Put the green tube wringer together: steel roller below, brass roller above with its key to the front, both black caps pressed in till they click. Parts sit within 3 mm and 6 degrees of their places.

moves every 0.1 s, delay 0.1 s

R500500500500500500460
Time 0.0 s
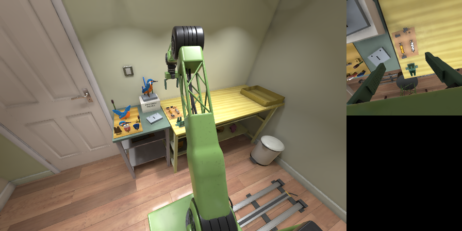C538 R496618503500600500594500535104e514516396

R501503500500500500460
R502509499500500500460
R505520498500500500460
R509532497500500500462
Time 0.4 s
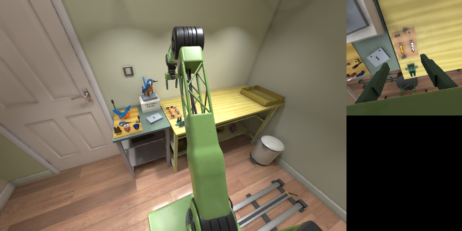C538 R497620503500600500594500535073e514516396

R512543497
R514550496
R514553496
R514553496500501500500
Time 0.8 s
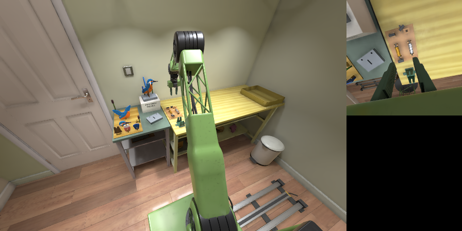C538 R502639502500600500594500535042e515520400

R514554496
R514553496
R512550496
R509545497
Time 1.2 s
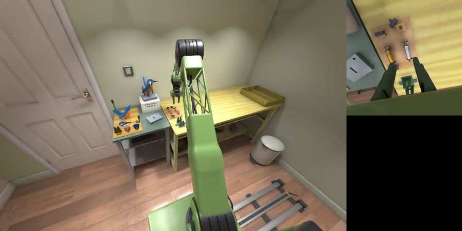C538 R508662500500600500594500535042e518528407

R506535498
R503523499
R501512499
hold
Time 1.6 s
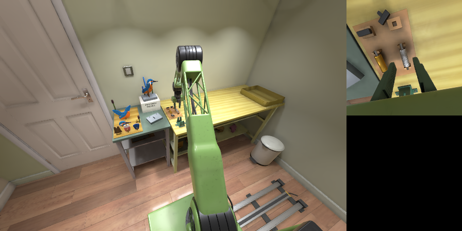C538 R510676499500600500594500535042e519535413

hold
hold
R500501500
R501505501
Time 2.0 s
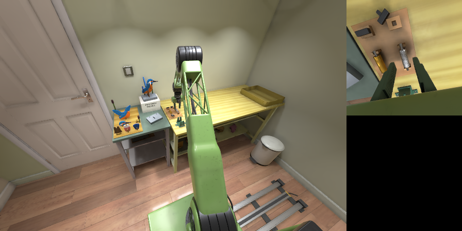C538 R510676499500600500594500535042e519535413

R501510501
R501518501
R500522500
R500521500
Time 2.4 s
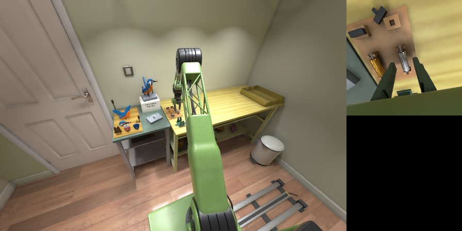C538 R511681499500600500594500535042e519538415

R500515500500500500460
R500507500500500500460
R500503500500500500460
R500500500500500500467
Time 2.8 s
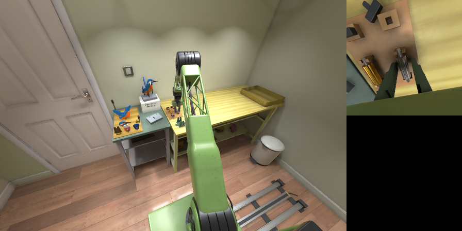C538 R510687499500600500594500535027e519542418

R500500500
hold
hold
hold
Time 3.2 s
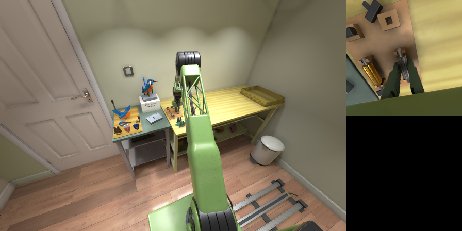C538 R510687499500600500594500535018e519542418

hold
R500494500
R500487499
R500474497
R501464492
R504465477
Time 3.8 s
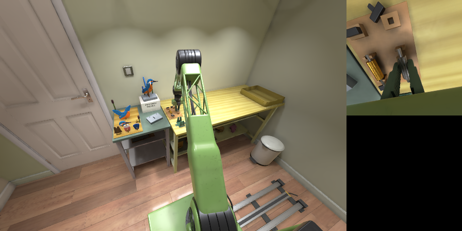C538 R511682499500600500594500535018e519538415

R506474461
R507486451
R508494446
R508499445
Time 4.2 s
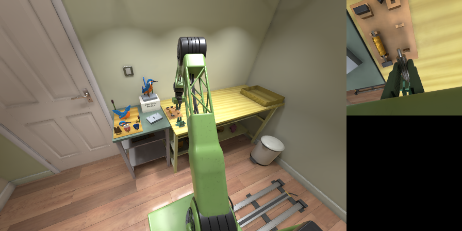C538 R512670484500600500594500535018e520524404

R508499446
R507501451
R507504458
R505507472
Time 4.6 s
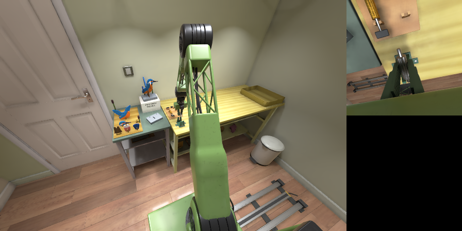C538 R516670462500600500594500535018e522513394

R502508486
R500506495
hold
hold
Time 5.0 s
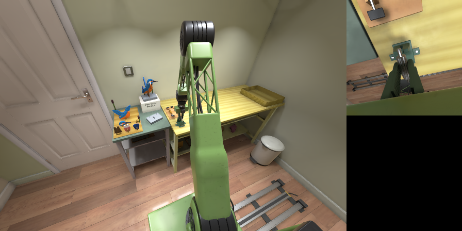C538 R517673454500600500594500535018e522512393

hold
R501502501
R501506501
R501513500
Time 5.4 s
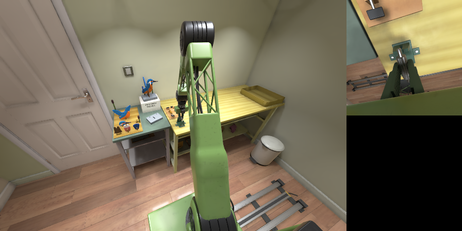C538 R517674454500600500594500535018e522512393

R500518500501500500500
R500520500
R501519500
R501516500
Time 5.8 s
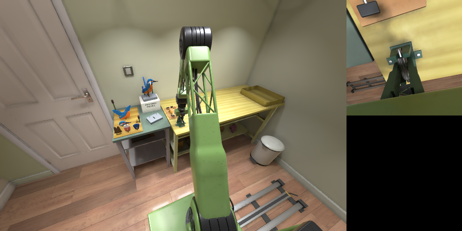C538 R517681454500600500594500535018e522516397

R500513500
R500507500
hold
hold
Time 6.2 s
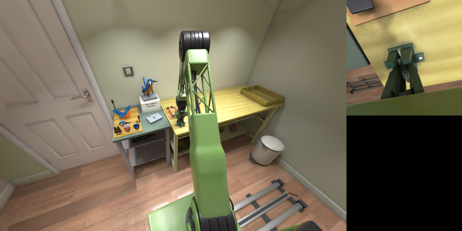C538 R517686454500600500594500535018e522520401

R500500500500500500513
hold
hold
hold
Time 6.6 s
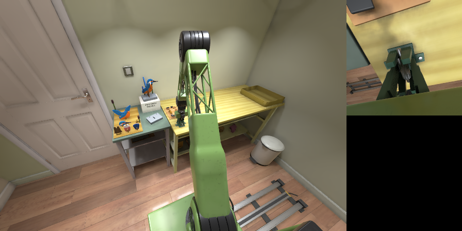C538 R517686454500600500594500535032e522520401

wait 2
R500495500500500500510
R500487500
R500475500
R499466502
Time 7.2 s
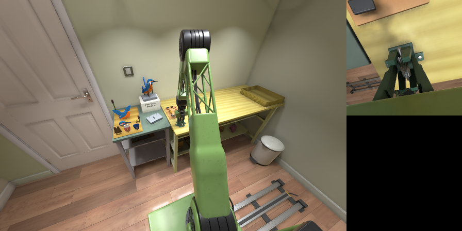C538 R517683454500600500594500535041e522518399

R495462510499500501500
R488465521499500502500
R481480534498500504500
R475493542498500505500
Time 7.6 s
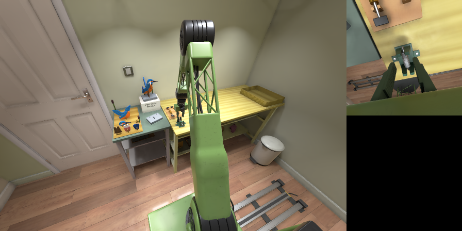C538 R515669458499600500594501535042e522511392

R473501547498500505500
R473501546498500505500
R473503547498500505500
R474507545498500506500
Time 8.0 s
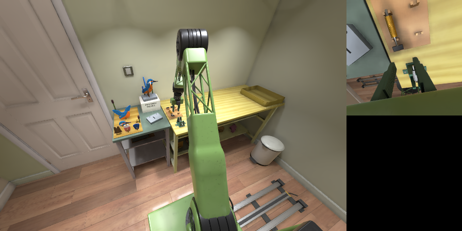C538 R504666477492600496593509534042e519520400

R478515535
R485522523
R491522512
R497516504
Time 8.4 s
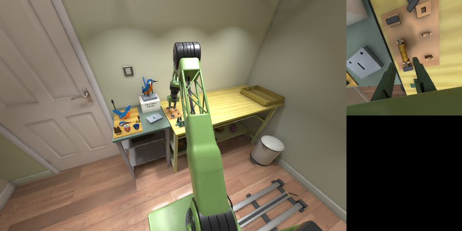C538 R495672492487599494593515534042e515532410

R500508499
hold
R500500500
hold
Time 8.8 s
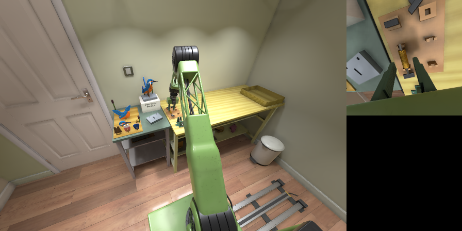C538 R494677493486599495593515534042e514535413

R500501500
R499504500
R498510500
R497517499
R497521498
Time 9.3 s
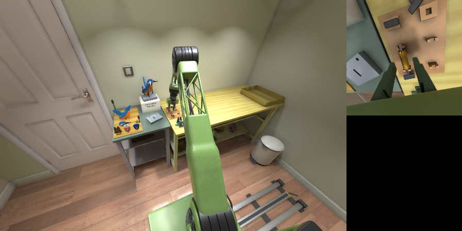C538 R494679493486599495593515534042e514536413

R498519499
R498514500500500500460
R499507500500500500460
R499502500500500500460
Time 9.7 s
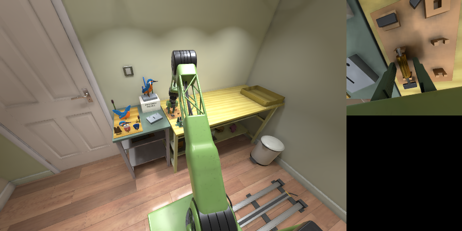C538 R493686493486599495593515534042e513541416

R500501500
hold
hold
R500500500500500500464
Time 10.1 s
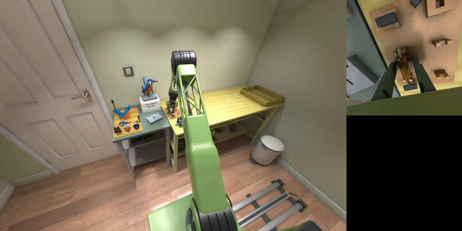C538 R492687493487599495593514534036e513541417

hold
hold
R500494500
R500486499
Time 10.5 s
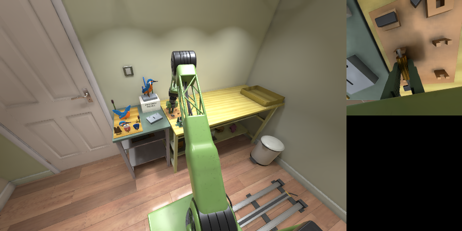C538 R492687493487599495593514534019e513541417

R502473497
R505465493
R513466480501500498500
R521474467501500496500
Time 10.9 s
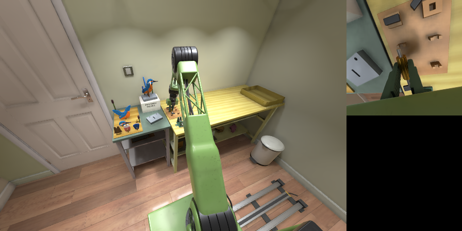C538 R493677491487599495593514534018e514535412

R527485458502500496500
R529495455501500495500
R530499453501500495500
R529499454501500495500
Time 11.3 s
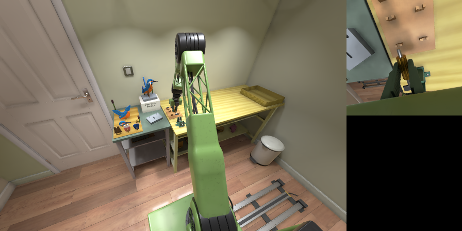C538 R504670475492600498594508535018e518520401

R527501458501500495500
R523504464501500495500
R515507476
R508507487
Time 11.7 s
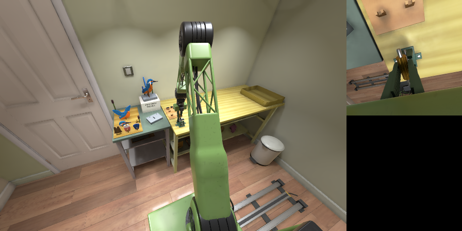C538 R515671457499600500594501535018e522512393

R503506496
hold
hold
hold
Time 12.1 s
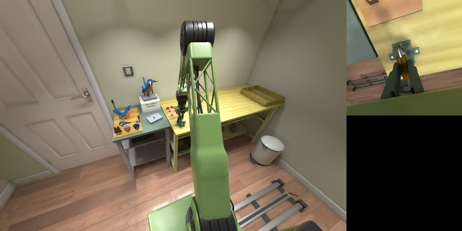C538 R517673454500600500594500535018e523512393

R499502500
R499506500
R500512500
R500516500
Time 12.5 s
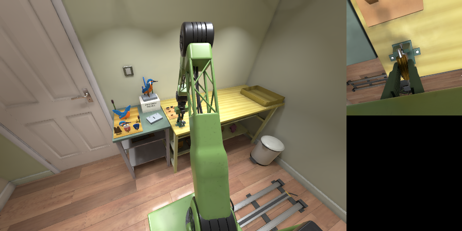C538 R517675454500600500594500535018e522513394

R500515500
R500512500
hold
R500502500
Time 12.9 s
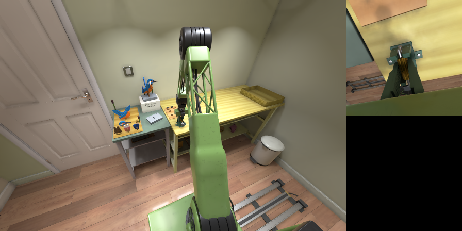C538 R517681454500600500594500535018e522517398

hold
hold
R500500500500500500513
hold
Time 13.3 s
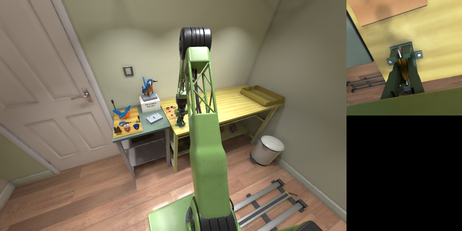C538 R517681454500600500594500535018e522517398

hold
hold
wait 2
R500494500500500500518
R500486500
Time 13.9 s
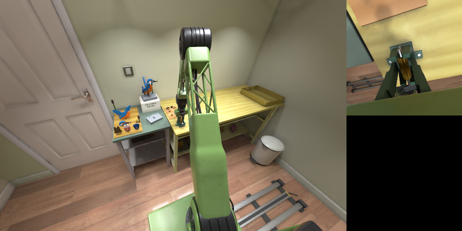C538 R517681454500600500594500535032e522517398

R499474501
R497466505
R489470519
R481482535
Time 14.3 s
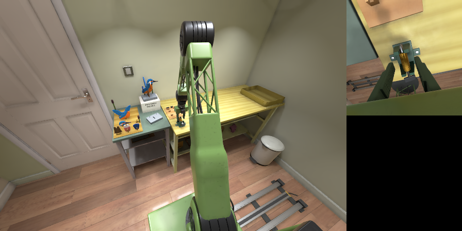C538 R516671455500600500594500535050e522511392

R475494546
R474498548
R474502549
R474505549
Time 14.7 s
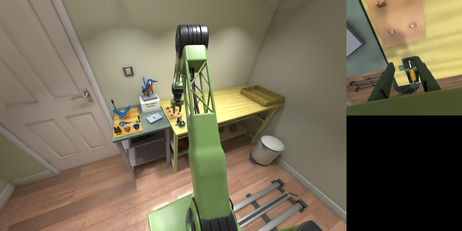C538 R507666472500600500594500535050e517516397

R473506548
R473507548
R474508548
R475509547
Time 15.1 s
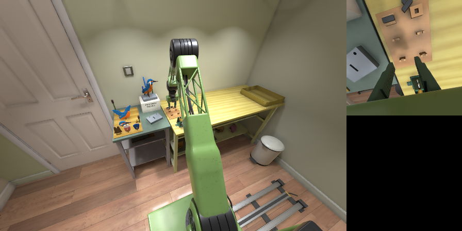C538 R496669493500600499594500535050e510529407

R477512542
R481516535
R488515522
R495513510
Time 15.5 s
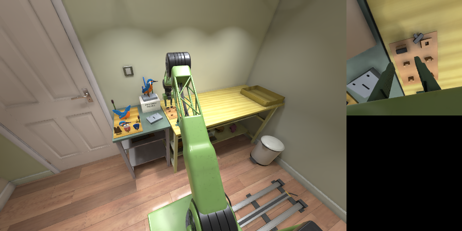C538 R486673511500600499594500535050e505545417

R498507503
hold
hold
hold
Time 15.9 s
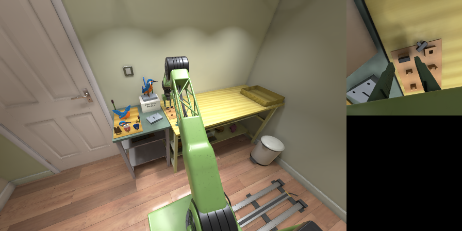C538 R485677513500600500594500535050e504549420

R501503500
R501507500
R500512500
R500516500
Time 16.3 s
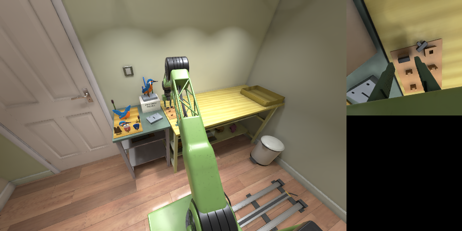C538 R485678513500600500594500535050e504549420

R500514500
R500510500500500500460
R500505499500500500460
R500503500500500500460
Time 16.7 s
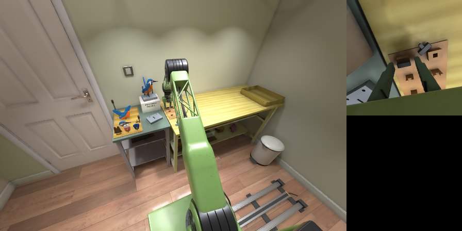C538 R485684513500600500594500535049e503552422

R500500500500500500460
R500500500
hold
hold
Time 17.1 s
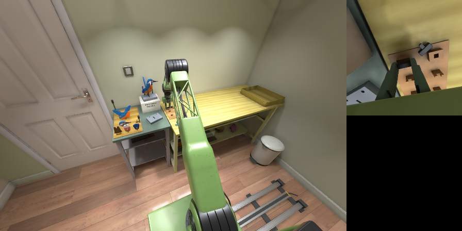C538 R485684513500600500594500535030e503553422

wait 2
R500494500
R500486500
R502472497
R504463492
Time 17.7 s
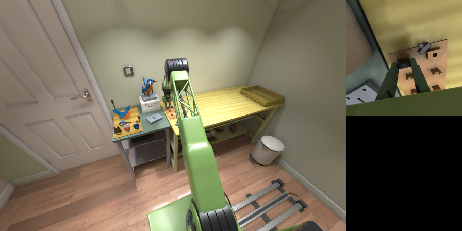C538 R485682513500600500594500535030e504551421

R512462479
R520471465
R526483456
R528493452
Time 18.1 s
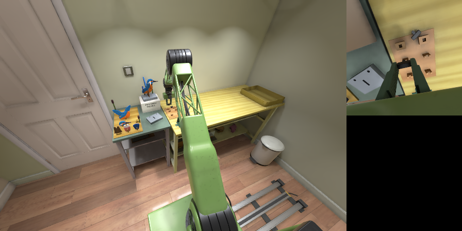C538 R490668505500600500594500535030e507537412

R528499450
R528499450
R528498450
R528500451
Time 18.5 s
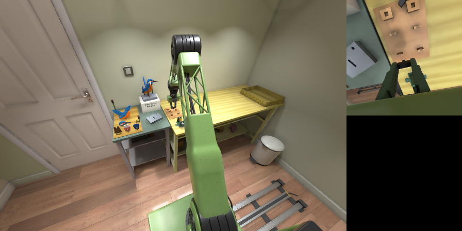C538 R501666484500600500594500535030e514522402

R525501455
R522504461
R515507474
R508509486
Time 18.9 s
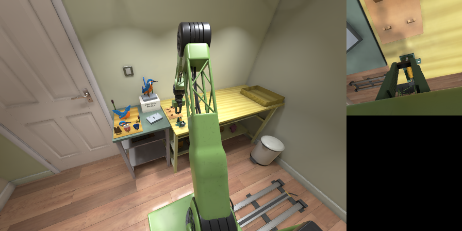C538 R512666465500600500594500535030e520512393

R503507495
R501502499
hold
hold
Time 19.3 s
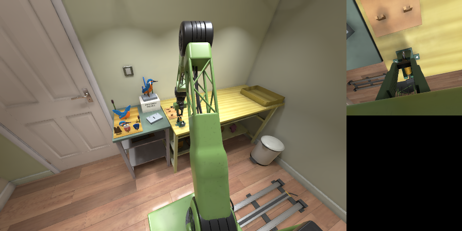C538 R514669461500600500594500535030e521512393

R500503500
R500506501
R500510501
R500511500
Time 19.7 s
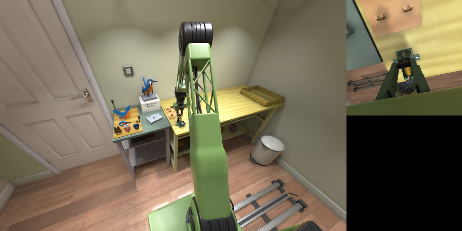C538 R514670461500600500594500535030e521513394

R500512500
R500512500
R499512500
R499515501
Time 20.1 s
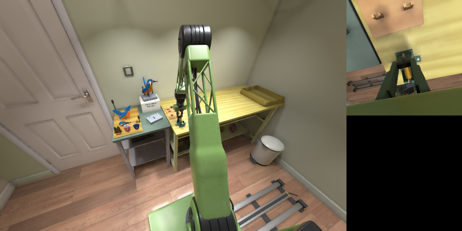C538 R514673461500600500594500535030e521515396

R499516501
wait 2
R500508501
R499500501
R499499501
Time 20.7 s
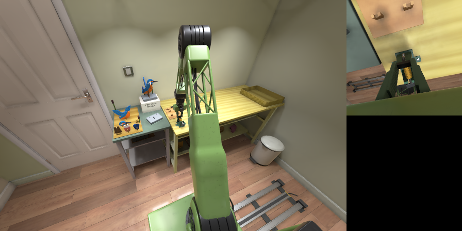C538 R514673461500600500594500535030e521515396

R499498501
hold
hold
R499498501501499501514
hold
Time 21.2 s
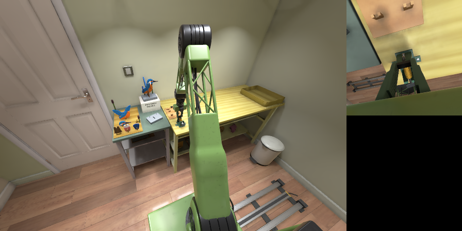C538 R514673461500600500594500535030e521515396

R500499500500500500500
hold
hold
hold
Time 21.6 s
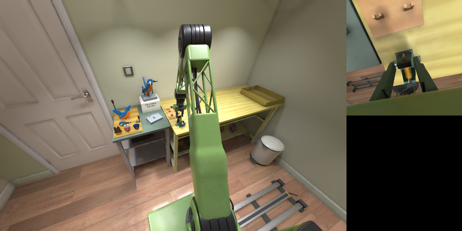C538 R514673461500600500594500535044e521514395

R499494501
R499488505
R497485518500500500497
R495488533
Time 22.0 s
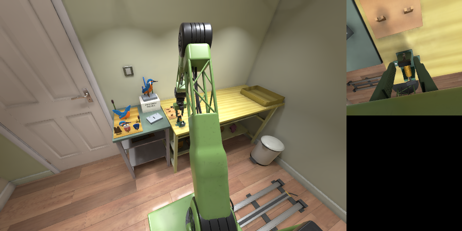C538 R514669463500600500594500535044e521513394

R493494546
R492498552501499501500
R492503548504496503500
R493504539507493505500
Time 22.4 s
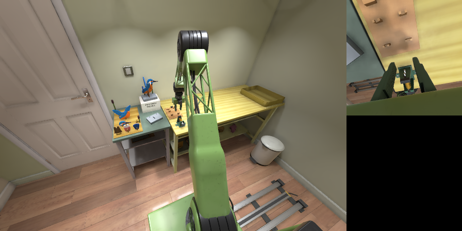C538 R511667482499600501593501536041e520519400

R494504532510491507500
R493505528512489509500
R494505525513488510500
R494505524513488509500
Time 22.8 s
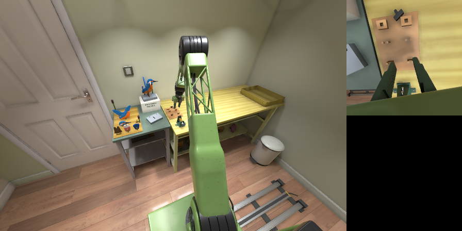C538 R508669495487598514587504550041e522525405

R494506522512488509500
R494504520511489508500
R495503519511490508500
R494503518510490508500
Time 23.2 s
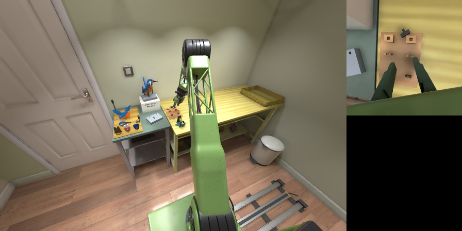C538 R505671505472592526577505564041e526528408

R494504517510490508500
R494504516511489508500
R494503516511489509500
R493506518509491507500
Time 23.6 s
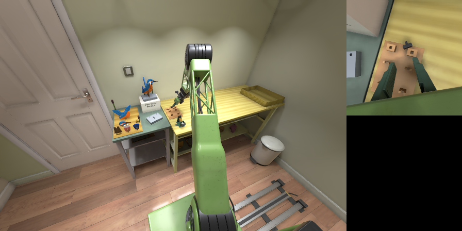C538 R503672512457584534565502576041e530533412

R491510520507494505500
R491511518504496503500
R493510512
R496506506
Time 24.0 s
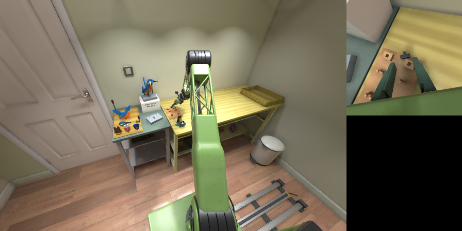C538 R499676519449578537558500581041e532541418

hold
R500500500
hold
hold
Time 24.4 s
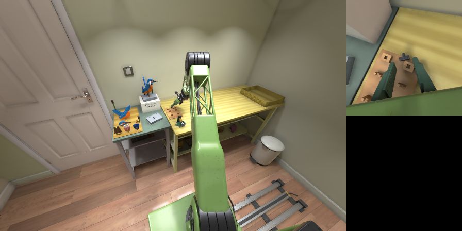C538 R499677520449578537558500581041e532543419

hold
R498504501
R495508503
R491514507
R489517508
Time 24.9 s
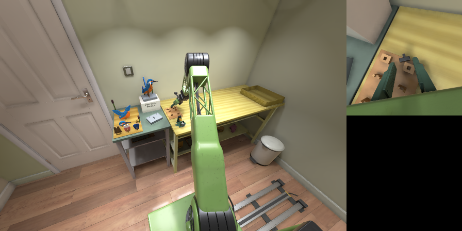C538 R497680521449578537558500581041e531544420

R490515508
R493511505500501500460
R497505503
R499502501
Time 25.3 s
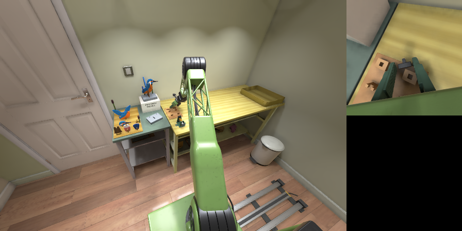C538 R493685524449578537559500581035e528550423

hold
hold
hold
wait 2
R500494500
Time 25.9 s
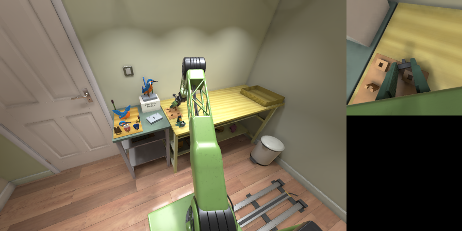C538 R493686524449578537559500581030e528550424

R500487500
R500474498
R501466496
R504464489497501498500
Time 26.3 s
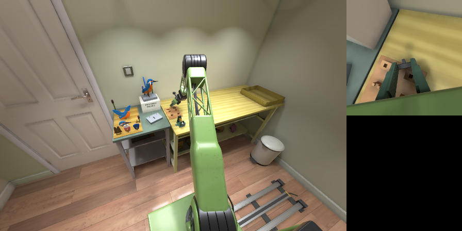C538 R493678524449578537559500581030e528546421

R506470483493502495500
R507481479490503492500
R508490478488504490500
R509496476486504490500
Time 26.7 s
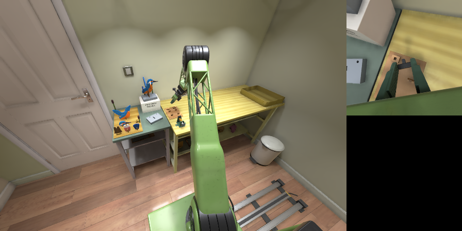C538 R496667516457585530562503578030e527535414

R510498473485505489500
R512500471485505488500
R512501469485505488500
R512502468485505489500
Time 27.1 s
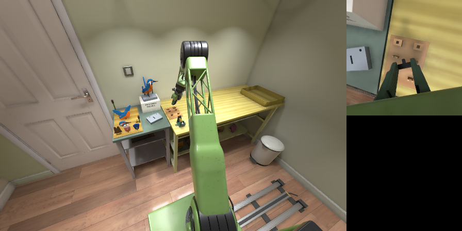C538 R501666505473595514569509572030e524530410

R511501468485505489500
R511500468485505488500
R511500468485505488500
R511500468485505489500
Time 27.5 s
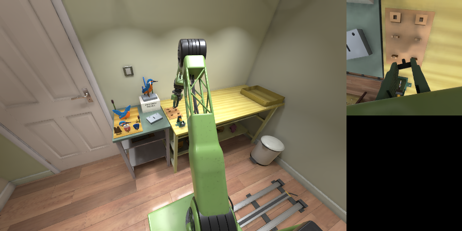C538 R505666491489599495576512564030e521528407

R511499468485505489500
R511499468485505489500
R510499468485505488500
R510498468484505488500
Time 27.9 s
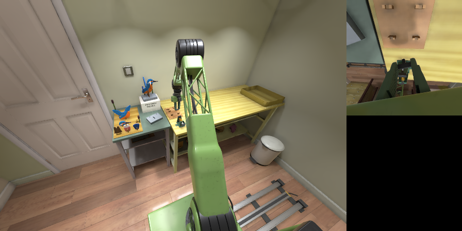C538 R510665478504597475582512556030e518528407

R510497468484505489500
R511497468485505489500
R510497468485505489500
R509497469485505489500
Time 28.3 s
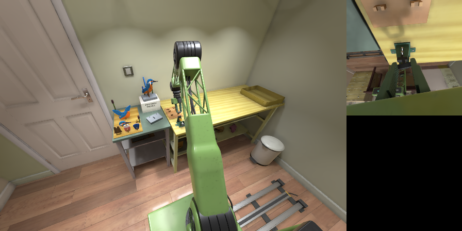C538 R515664464516588454588509547030e516530409

R509497470485505489500
R508497472485506489500
R507499475485505489500
R506504477487504491500
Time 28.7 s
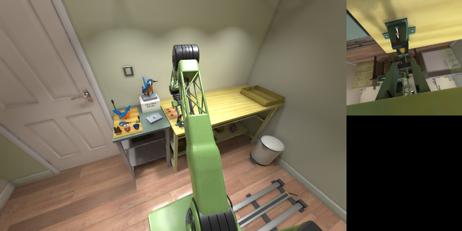C538 R518662452524572436592503538030e514534412

R505508479491503494500
R504511486
R502513494
R500509499
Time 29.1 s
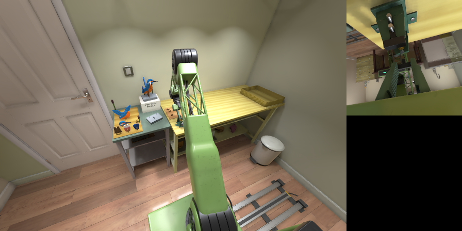C538 R520666445527563427594500535030e514539415

R500504500500500500500
R500500500
hold
hold
R500502500
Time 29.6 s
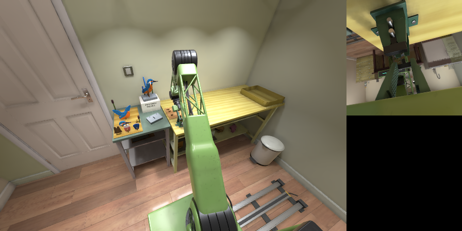C538 R520668445527563427594500535030e514540416

R500505501
R500508501499500499500
R500510500
R500511499500500500500
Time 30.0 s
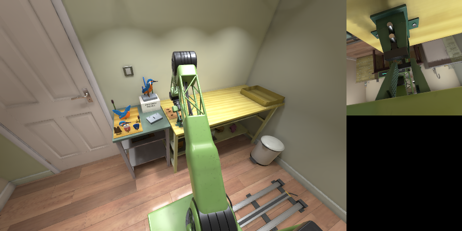C538 R520670445528562427594500535030e513542417

R501510498
R501509498
R501512498
R501512497
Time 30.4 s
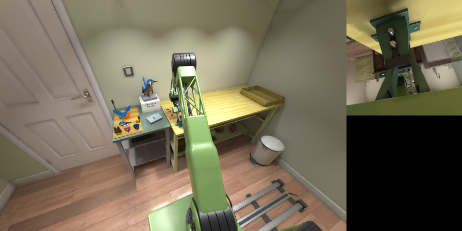C538 R520672445528562426594500535030e513544419

hold
hold
R501506499
R500500500
R500499500
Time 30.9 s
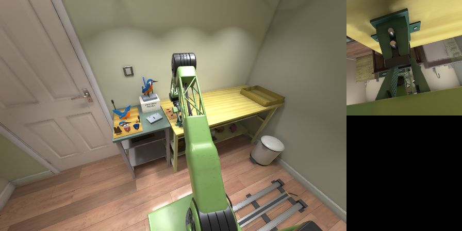C538 R520672445527562426594500535030e513544419

hold
hold
R500499500500500500514
hold
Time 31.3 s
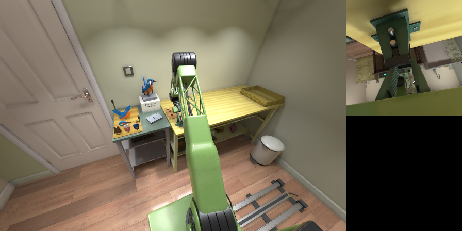C538 R520672445527563427594500535031e513543418

hold
hold
R500496501
R500489501
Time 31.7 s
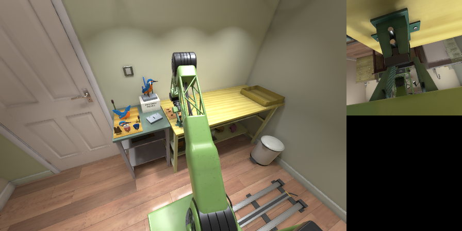C538 R520672445527563427594500535044e513543418

R499478502
R499467503
R499464503
R499473502
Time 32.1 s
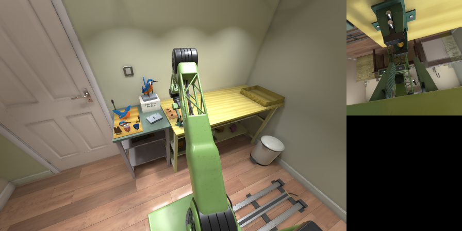C538 R520661446527563427594500535044e514538414

R499485501
R500494500
hold
hold
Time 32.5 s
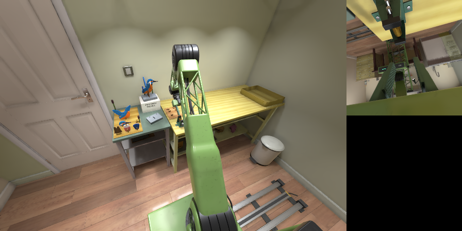C538 R520655446527563427594500535044e514533411

hold
hold
hold
hold
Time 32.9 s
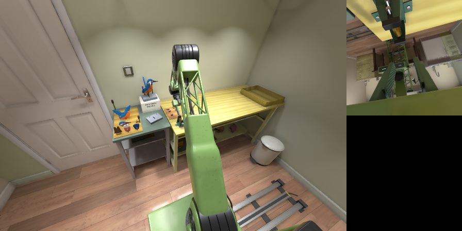C538 R520655446527563427594500535044e514534411

hold
hold
hold
hold
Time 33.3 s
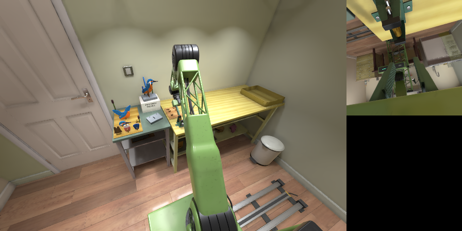C538 R520655446527563427594500535044e514534411

done
